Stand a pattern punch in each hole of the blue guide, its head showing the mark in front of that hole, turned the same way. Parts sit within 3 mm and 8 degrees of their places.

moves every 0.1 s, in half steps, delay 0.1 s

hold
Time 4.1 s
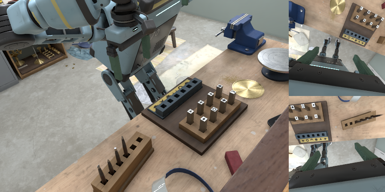C540 R485584387499600500438499421110e411550393 L538565459500600500439500421110e588531512

Le502508494
Le507522482
Le510534475
hold
hold
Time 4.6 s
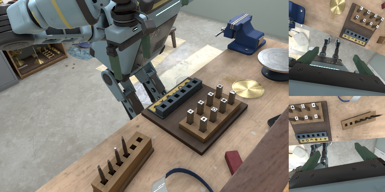C540 R485584387499600500438499421110e411550392 L538566459500600500439500421110e590536509

hold
hold
hold
hold
B500503500
B501509500
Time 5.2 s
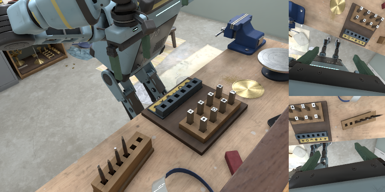C540 R485584387499600500438499421110e411550393 L538566459500600500439500421110e590536509

B502518500
B503525500
B503530500
B504531500
B504530500
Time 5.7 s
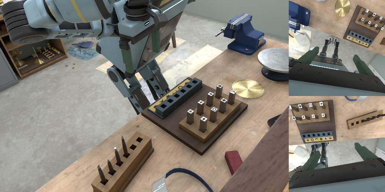C540 R494584397499600500438499421110e420550402 L547565469500600500439500421110e599536518

B503526500
B502520500
B501512500
hold
hold
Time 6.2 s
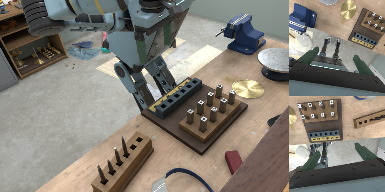C540 R501584404499600500438499421110e427550409 L554565476500600500439500421110e606536525

R509516489500502500460 B500500500
R523528479500502500460
R538540472500504500460
R544550465500506500460
R549562457500506500460
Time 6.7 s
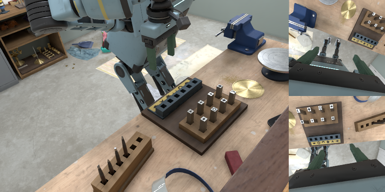C540 R508592398499600500436499423066e432547407 L554565475500600500439500421110e606536525

R553566453500506498470
R557570451500508498500
R557570451500508498500
R557570451500506498500
R555566451498506498500
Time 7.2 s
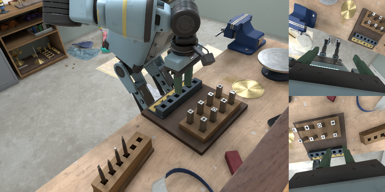C540 R522611386499600501432500427036e448543401 L554566475500600500439500421110e606536525

R553558453498506500500
R549548459500506500500
R538536468500506498500
R528524476
R515512487
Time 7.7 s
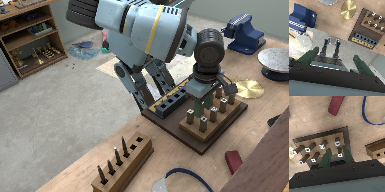C540 R533623376499600500428500430036e463543397 L554566475500600500439500421110e606536525

hold
hold
R500500500
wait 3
R496510496
R494524492498500502500
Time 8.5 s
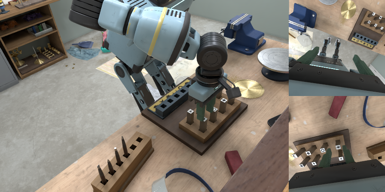C540 R534624375499600500428500430036e464543397 L554566475500600500439500421110e606536525

R496536494
R498540498500500500490
R500532500
R500520500
R500508500
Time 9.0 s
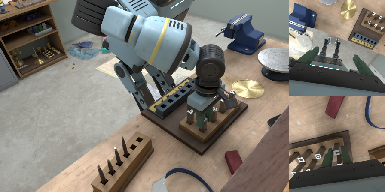C540 R533632374499600500429499430026e466546395 L554566475500600500439500421110e606536525

hold
hold
R500500500500500500474
hold
hold
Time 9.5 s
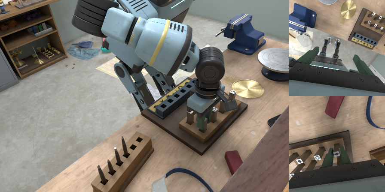C540 R533633374499600500429499430016e466547395 L554566475500600500439500421110e606536525

hold
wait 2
R500478500
R500454500
R500434500
R498428504
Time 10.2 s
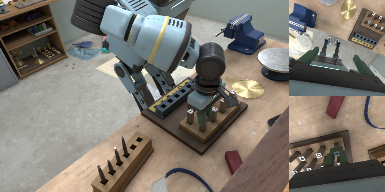C540 R533627374499600500428499430015e464544396 L554566475500600500439500421110e606536525

R487426515
R470436530
R451458545
R440478557
R434498562
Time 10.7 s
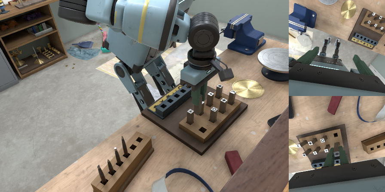C540 R526611381499600499428499430015e450542401 L554566475500600500439500421110e606536525

R430512566500500502500
R430524566
R434530560
R447534549e442578504
R462534538e460572502
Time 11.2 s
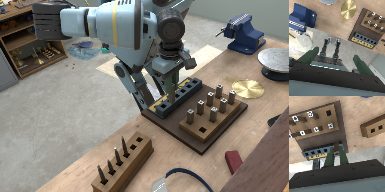C540 R508616398499600499428499430015e430559403 L554566475500600500439500421110e606536525

R479526521e478544501
R494520508
hold
R500504500
hold
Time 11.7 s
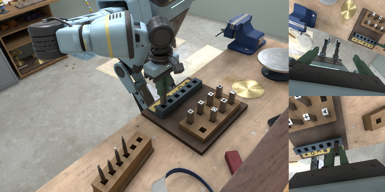C540 R504621402499600499428499431015e428565403 L554566475500600500439500421110e606536525

hold
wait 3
R500502500500498500500
R500506500
R500512500
R500518500
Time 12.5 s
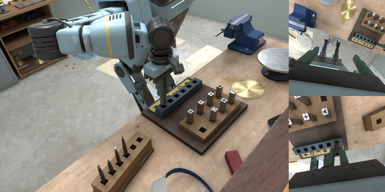C540 R504622402499600499429499430015e428566403 L554566475500600500439500421110e606536525

R500522500
R500524500500500498500
R500524502
R500520500
R500516500
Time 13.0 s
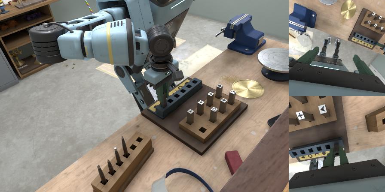C540 R504629402499600500429499430015e427568402 L554566475500600500439500421110e606536525

R502512500
hold
hold
R500500500500500500511
hold
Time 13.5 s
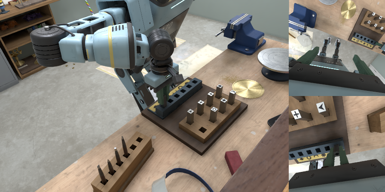C540 R504631402499600499429499430017e428569402 L554566475500600500439500421110e606536525

hold
hold
R500498500
R500486500
R500472500
R500464500
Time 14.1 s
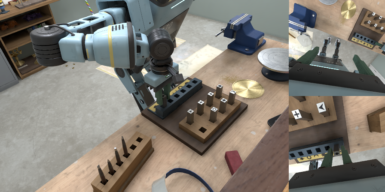C540 R504629402499600499429499430027e428568402 L554566475500600500439500421110e606536525

R502464498502500500510
R513474489e512476497
R526484475
R540492462
R553498453
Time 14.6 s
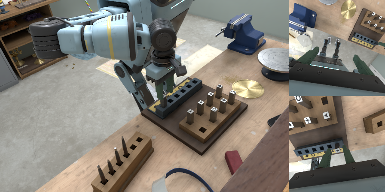C540 R508622398499600500429500430037e433558401 L553566475500600500439500421110e606536525

R557502449
R559506447
R551508453498502498500
R542508462
R525504477
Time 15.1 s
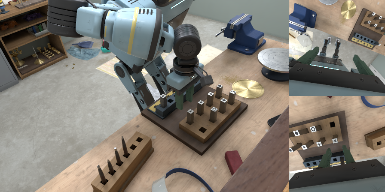C540 R523623385499600500428499430037e451547398 L554566475500600500439500421110e606536525

R509502491
hold
hold
hold
hold
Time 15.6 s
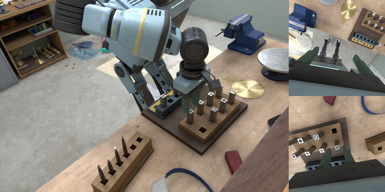C540 R525623383500600499428499430037e452546398 L554566475500600500439500421110e606536525

hold
R498512500500500502500
R498524500
R498536500
R500540500500500500490
R500532500
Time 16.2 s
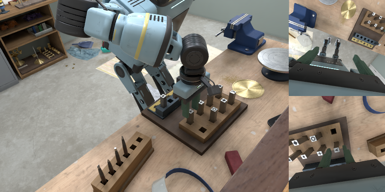C540 R524629383499600499428499430037e453547397 L554566475500600500439500421110e606536525

R500518500
R500508500
hold
hold
R500500500500500500474
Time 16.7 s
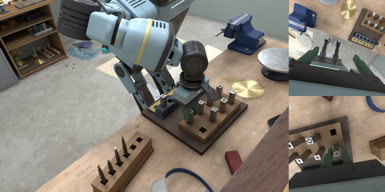C540 R524633383499600499428499430027e454549396 L554566475500600500439500421110e606536525

hold
hold
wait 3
R500488500
R500474500
R500462500
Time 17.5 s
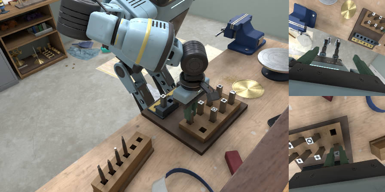C540 R524631383499600499428499430015e454548397 L554566475500600500439500421110e606536525

R498458502500502500500
R495462510500516500500
R491470519500536500500
R484478531500556500500
R478482539500570500500
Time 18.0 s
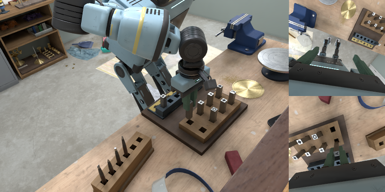C540 R523622386499600499417499444015e449545399 L554566475500600500439500421110e606536525

R473488546500580502500
R471494548500588502500
R471498550500594500500
R473498550500592500500
R473500546500586500500
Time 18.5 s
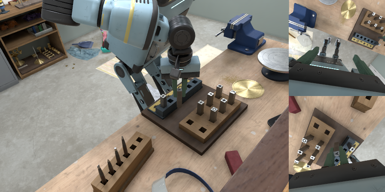C540 R516620398499600499402499519015e442541405 L554566475500600500439500421110e606536525

R475504543500578500500
R480504533500564500500
R484504525500548500500
R493504514500528500500
hold
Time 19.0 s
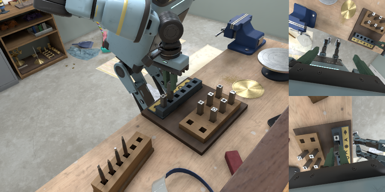C540 R510621408499600499429500570015e439537409 L554566475500600500439500421110e606536525

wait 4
R500500500
hold
hold
hold
R502502502502500498500
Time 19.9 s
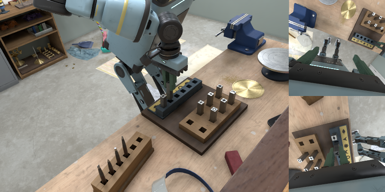C540 R510621408498600499430500571015e440537409 L554566475500600500439500421110e606536525

R502506502
R502512500
R500518500
R500522500
R500524500
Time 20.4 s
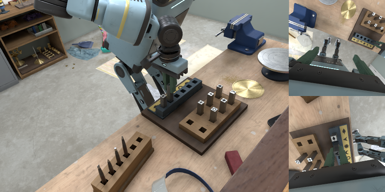C540 R511625408499600500430499571015e440538407 L554566475500600500439500421110e606536525

R500524500
R500522500
R500516500
R500512500
hold
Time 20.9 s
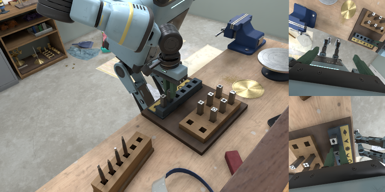C540 R511631408499600500430499571015e442540405 L554566475500600500439500421110e606536525

hold
R500502500500500500511
hold
R500500500
hold
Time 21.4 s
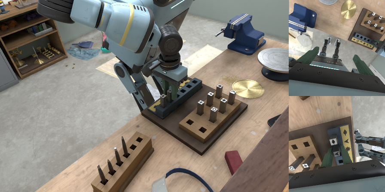C540 R511631408499600500430500571027e443540405 L554566475500600500439500421110e606536525

R500496500
R500486500e496490508
R500474500
R500466500
R502464500
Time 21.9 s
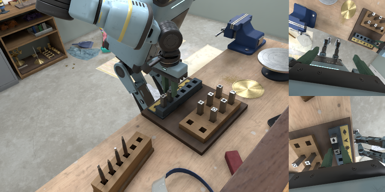C540 R511626408499600500430500571027e441538407 L554566475500600500439500421110e606536525

R517470489
R536480474500500500510
R553490459
R565496450
R575502444
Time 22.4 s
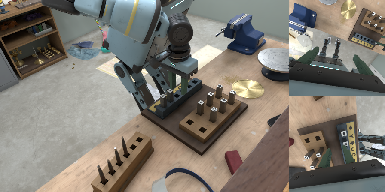C540 R521621400499600500430499571037e451535405 L554566475500600500439500421110e606536525

R580504443
R578508443
R571508446
R559508455498502498500
R542506468
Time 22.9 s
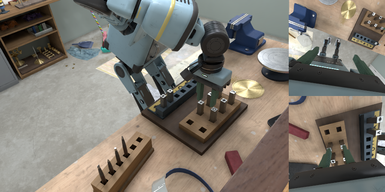C540 R541623386499600500430499571037e472536400 L554566475500600500439500421110e606536525

R521504481e519512491
R506500494
R500500500500500500500
hold
hold
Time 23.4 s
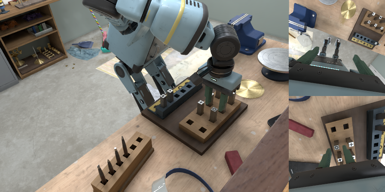C540 R543624384499600500430500571037e474537399 L554566475500600500439500421110e606536525

hold
hold
R500512498
R500524498
R500536498e505522488
R500540498500500502490e501532482
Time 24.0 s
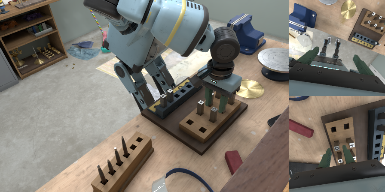C540 R543626384499600500430500571037e475538399 L554566475500600500439500421110e606536525

R500532500e501526486
R500518500
R500508500
R500502500
hold
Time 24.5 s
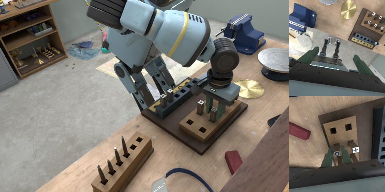C540 R543633384498600500430499571027e476543396 L554565475500600500439500421110e606536525

R500500500500500500474
R500500500
hold
hold
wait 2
R500480500
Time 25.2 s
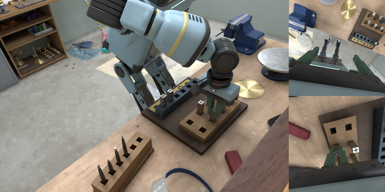C540 R543633384498600499430499571016e476543396 L554566475500600500439500421110e606536525

R500458500
R500438500
R500432504
R495430518
R490436535500498500500
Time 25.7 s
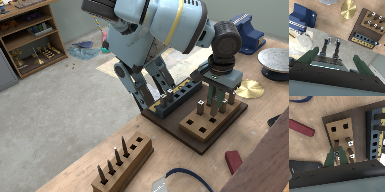C540 R543618385499600499430499572015e472538399 L554566475500600500439500421110e606536525

R483450555
R478466569
R475484579
R475498583
R473512587
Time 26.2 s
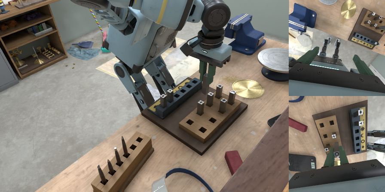C540 R538610403499600499430500571015e464532404 L554566475500600500439500421110e606536525

R471522586
R473528581
R478530573
R482530559
R485530543e510506493
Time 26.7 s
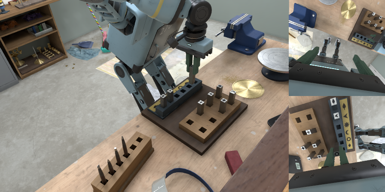C540 R531617422499600499430500571015e463529406 L554566475500600500439500421110e606536525

R493524524e509518485
R498518506e505520482
Re503514490
R500502500
hold
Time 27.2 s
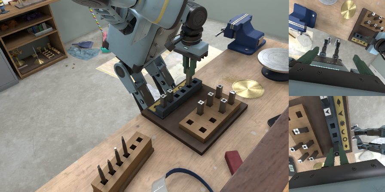C540 R530622427499600500430499571015e465532404 L554566475500600500439500421110e606536525

hold
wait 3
R502502500498502500500
R502506500
R502512500
R502516500
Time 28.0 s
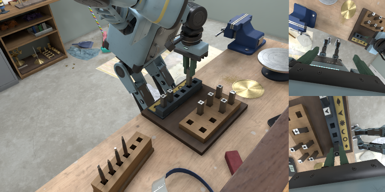C540 R530623427499600499430500572015e467532404 L554566475500600500439500421110e606536525

R500520500
R500522500
R500524500e511514489
R500522500e509520487
R500518500e503522486
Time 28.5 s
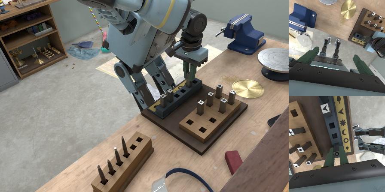C540 R530629427499600499430500572015e470534401 L554565475500600500439500421110e606536525

R500512500e501520488
hold
hold
hold
R500500500500500500511
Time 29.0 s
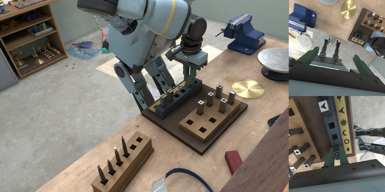C540 R530631427499600499430500572015e470537400 L554565475500600500439500421110e606536525

hold
hold
hold
R500498500
R500486500
R500472500
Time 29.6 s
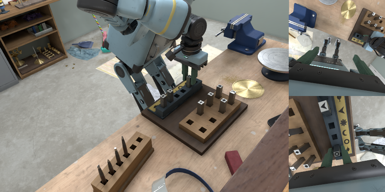C540 R530630427499600499430500572026e469537400 L554566475500600500439500421110e606536525

R500464500
R502464498
R517470487
R536478476500500500510
R554488463
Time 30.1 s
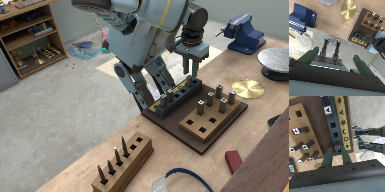C540 R533622425499600499430500572026e468534402 L553565475500600500439500421110e606536525

R567496452e551508493
R577502445e555528481
R580506443e559536480
R578508443500500500500e557538481
R573508446e551544481
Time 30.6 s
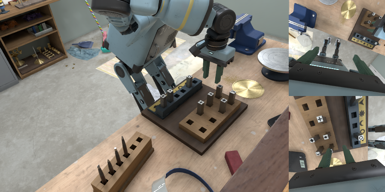C540 R552622412499600499430500572036e482541398 L554565475500600500439500421110e606536525

R559510455e543542485
R544508467e533528492
R523504483e518510499
R508500496
hold
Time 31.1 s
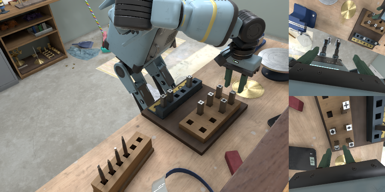C540 R564624403498600499430500572036e490547396 L554566475500600500439500421110e606536525

R500498500
hold
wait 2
R500512500
R500526498502500498500
R498538500
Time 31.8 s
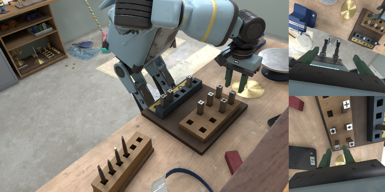C540 R564625403499600499430500572036e490548396 L554565475500600500439500421110e606536525

R498542500500500500490
R500532500e506520492
R500520500e502520492
hold
R500504500
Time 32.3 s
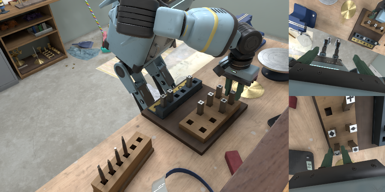C540 R563633403499600499430500572026e491552394 L554566475500600500439500421110e606536525

hold
R500500500500500500474
hold
R500502500
hold
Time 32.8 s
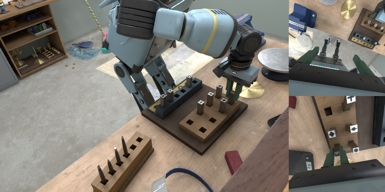C540 R563633403499600499430500572016e491552394 L554566475500600500439500421110e606536525

hold
hold
R500480500
R500458500
R502438502
R498432502500502500500
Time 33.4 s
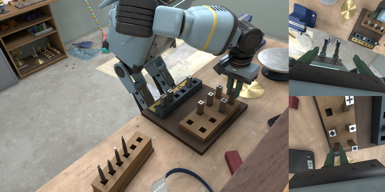C540 R563628403499600499430500572015e490549395 L554566475500600500439500421110e606536525

R484430507500516500500
R467436514500536500500e460474506
R451450523500556500500
R438464528500570500500
R428484532500580500500
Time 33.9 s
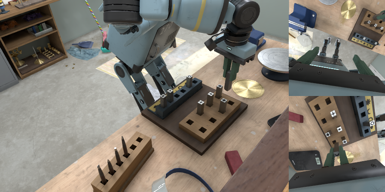C540 R556612407500600499456501590015e478541397 L554566475500600500439500421110e606536525

R422498533502588500500e430492506
R420512535502594500500e430500504
R420522535502592502500e434506504
R424528533500586502500e440510504
R432532530500578502500
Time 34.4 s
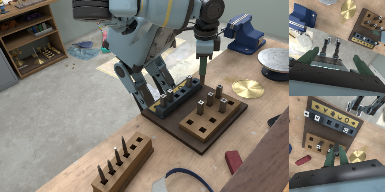C540 R535613416500600500535500594015e460541398 L554566475500600500439500421110e606536525

R448530525500564500500
R461528520500548500500
R477522509500526500500
R494516502
R500510500
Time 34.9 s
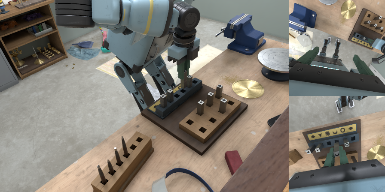C540 R524621420500600499571501570015e453544399 L554565475500600500439500421110e606536525

hold
hold
hold
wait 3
R500502500500502500500
R500506502500502502500
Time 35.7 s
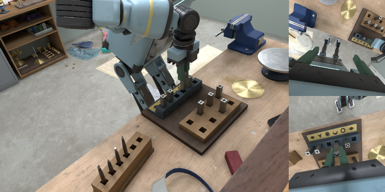C540 R524622420500600499571501570015e453544398 L554566475500600500439500421110e606536525

R500512502
R500516502
R500520500
R500522500
R500524500
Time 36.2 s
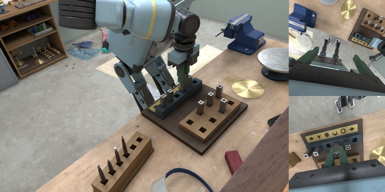C540 R524626421499600499572501570016e456545397 L554566475500600500439500421110e606536525

R500522500
R500518500
R500512500
hold
hold
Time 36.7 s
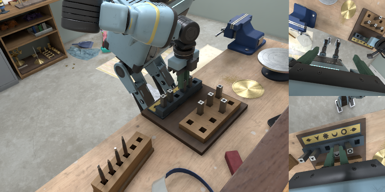C540 R524631421499600499572501570015e457546397 L554566475500600500439500421110e606536525

hold
R500500500500500500511
hold
hold
R500498500
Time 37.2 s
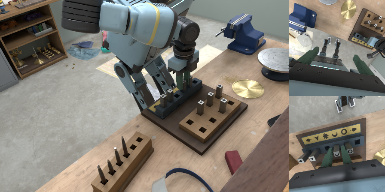C540 R524631421499600499572501570026e457546397 L554566475500600500439500421110e606536525

R500492500
R500480500
R500468500
R500462502
R508468494500500500510
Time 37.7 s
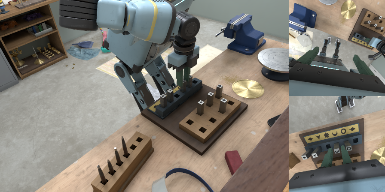C540 R524625421499600499572501570026e455544398 L554566475500600500439500421110e606536525

R523476479
R540488464
R553496453e541496492
R559502449
R559506447
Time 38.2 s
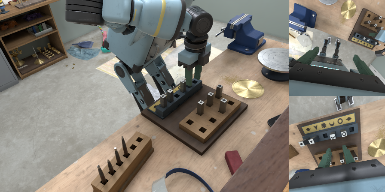C540 R535622411499600499572501570036e463542397 L554566475500600500439500421110e606536525

R555508451
R547508459
R532506474500500498500
R515502489
hold
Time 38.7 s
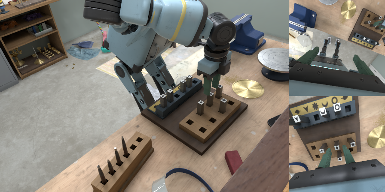C540 R545623402499600500571501570036e473542397 L554566475500600500439500421110e606536525

hold
hold
hold
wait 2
R498512500
R498526500
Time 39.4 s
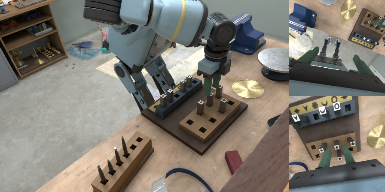C540 R545624402499600499571501570036e473542397 L554565475500600500439500421110e606536525

R500538498
R500540498500500500490
R500532500
R500520502
R500510500
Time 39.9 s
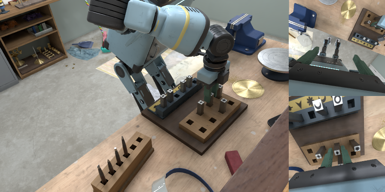C540 R545633402499600500571501570026e475544395 L554566475500600500439500421110e606536525

hold
hold
R500498500500500500474
hold
R500500500
hold
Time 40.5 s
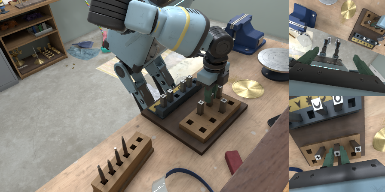C540 R545633402499600500571501570016e475544395 L554566475500600500439500421110e606536525

hold
hold
R500488500
R500474500e490498501
R502462500
R500458502500498500500
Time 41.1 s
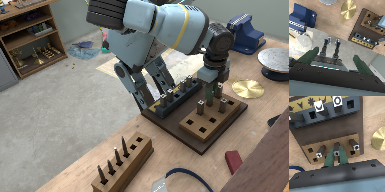C540 R545629402499600500571501570015e474544396 L554566475500600500439500421110e606536525

R497462512500482500500
R494470526500464500500
R490478539500446500500
R487482547500430500500
R485488555500418500500
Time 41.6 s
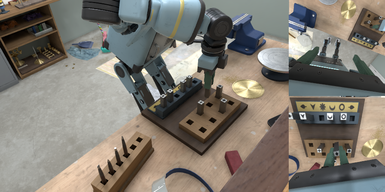C540 R543621410499600499540501592015e471541397 L554566475500600500439500421110e606536525

R482494559500412500500e496506498
R482498561500408500500e500508496
R484500561500408502500e506506496
R484502559500414502500
R487504551502424500500
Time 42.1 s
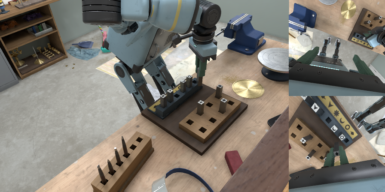C540 R538620426499600499460501592015e471542397 L554566475500600500439500421110e606536525

R489504541502438500500
R492506532500454500500
R495504518500474500500
R498502506
hold
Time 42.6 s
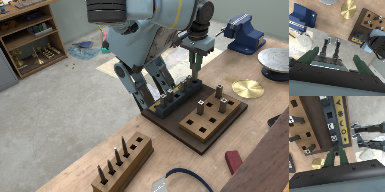C540 R537622433499600499430500571015e473542397 L554566475500600500439500421110e606536525

hold
R500500500500500500500
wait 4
R504502500
R506506502
R504512502
R500516502
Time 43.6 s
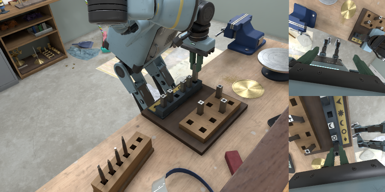C540 R537623433499600499430500572015e475542396 L554566475500600500439500421110e606536525

R498520500
R500524500
R500524500
R500522500
R500516500
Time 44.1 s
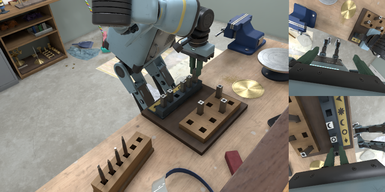C540 R537628433499600499430500571015e477544396 L554566475500600500439500421110e606536525

R500510500
hold
R500502500
hold
hold
R500500500502500500511
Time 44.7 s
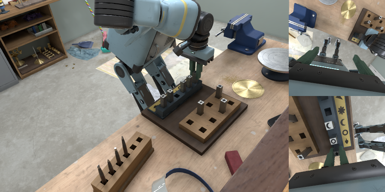C540 R537631433499600499430500571015e478545395 L554566475500600500439500421110e606536525

hold
R500500500500500500500
hold
R500498500
R500486500
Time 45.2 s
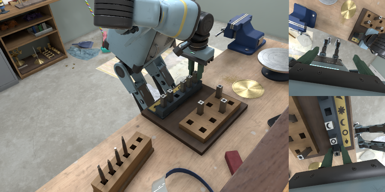C540 R537631433499600500430500571026e478545395 L554566475500600500439500421110e606536525

R500472500
R500464500e486492503
R502464498500500500510e488494503
R513472485e496498502
R528482470
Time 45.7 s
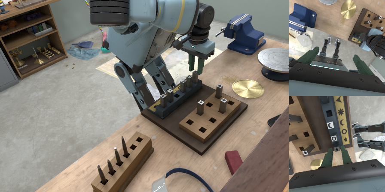C540 R538623433499600500430500571034e475543396 L553566475500600500439500421110e606536525

R541492454
R548500443
R552506439
R550508441
R543508449
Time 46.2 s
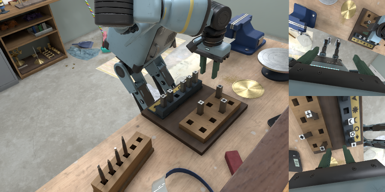C540 R549622419499600500430499571036e480545396 L554566475500600500439500421110e606536525

R534506460
R519504477
hold
hold
hold
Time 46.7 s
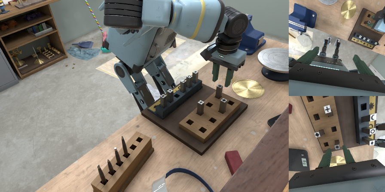C540 R555624412499600500430499571036e484545395 L554566475500600500439500421110e606536525

hold
hold
hold
R498512500
R498524500e498516492
R498536498
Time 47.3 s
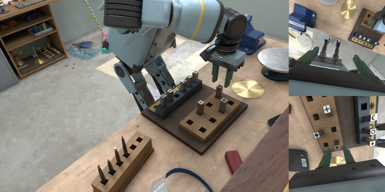C540 R555626412499600500430500571036e484547395 L554566475500600500439500421110e606536525

R500540498500500498490
R500534500
R500520500500500500500
R500508500
hold
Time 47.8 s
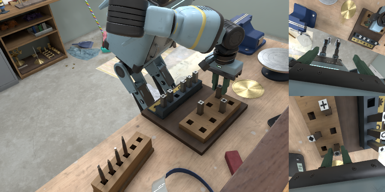C540 R555633412499600500430500571026e485550394 L554565475500600500439500421110e606536525

hold
R500500500500500500474
hold
hold
hold
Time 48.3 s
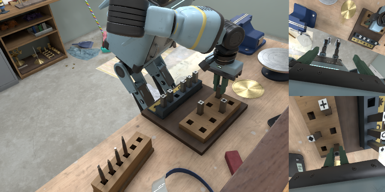C540 R555633412499600500430500571016e485550394 L554566475500600500439500421110e606536525

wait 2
R500488500
R500476500
R500462500
R496454500
R482448501
R462446504
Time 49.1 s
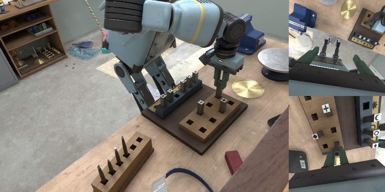C540 R554625412499600500430500571015e481546395 L554566475500600500439500421110e606536525

R440448504
R424450505e414506499
R414456505
R410466505
R414480505
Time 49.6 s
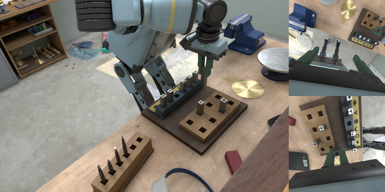C540 R536612413500600500430500572015e458548395 L554566475500600500439500421110e606536525

R420492505
R434510504
R450526503
R472538500
R490544499500498500500
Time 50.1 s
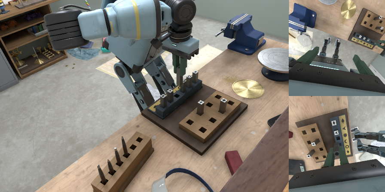C540 R518613414500600500430500572015e443559396 L553566475500600500439500421110e606536525

R500542500
R502532500500500500500
R500516500
hold
hold
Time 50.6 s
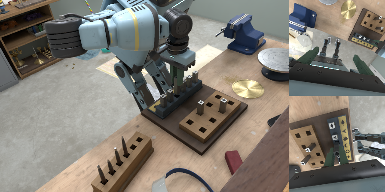C540 R518621414500600500430500571015e443561396 L554566475500600500439500421110e606536525

hold
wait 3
R500504502
R500508504
R500512502
R500516500500502500500
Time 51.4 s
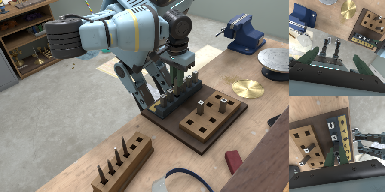C540 R518623414499600500430500571015e443561395 L554566475500600500439500421110e606536525

R500522500
R500524500
R500524500
R500522500
R500516500
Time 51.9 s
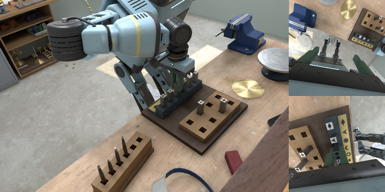C540 R518629414499600500430500572015e444562395 L554566475500600500439500421110e606536525

R500510500
hold
R500502500
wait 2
R500500500500500500511
hold
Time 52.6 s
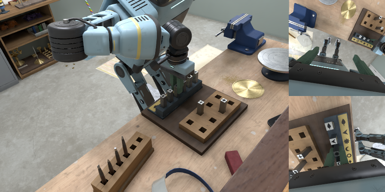C540 R518631414500600500430500572016e444563395 L554566475500600500439500421110e606536525

hold
hold
R500492500
R500480500
R500462500e496494504
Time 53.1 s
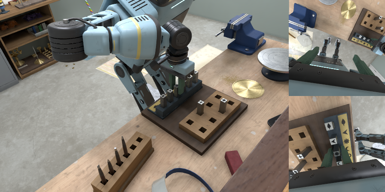C540 R518630414500600500430500572026e444562395 L554566475500600500439500421110e606536525

R500442500e496494504
R500426500500500500540e496486506
R500418500500500502540
R500420500500500502540
R500430502500500500540
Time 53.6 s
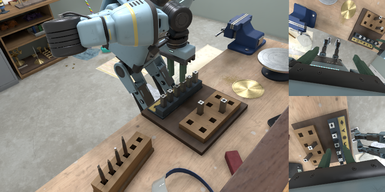C540 R518612414499600499430500572052e443557396 L554566475500600500439500421110e606536525

R500446502500500500540
R500464500500500500537
R500480500
hold
hold
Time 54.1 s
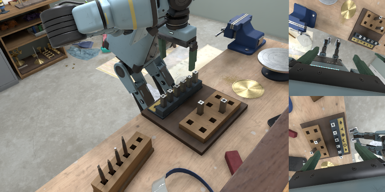C540 R518601415500600499430500572110e443554398 L554566475500600500439500421110e606536525

hold
hold
hold
hold
hold
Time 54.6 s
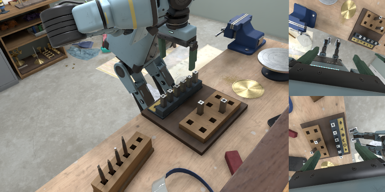C540 R518601415499600500430500572110e443554398 L554566475500600500439500421110e606536525

hold
hold
hold
hold
hold
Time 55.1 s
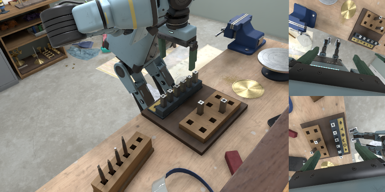C540 R518601415499600500430500572110e443554398 L554566475500600500439500421110e606536525

done
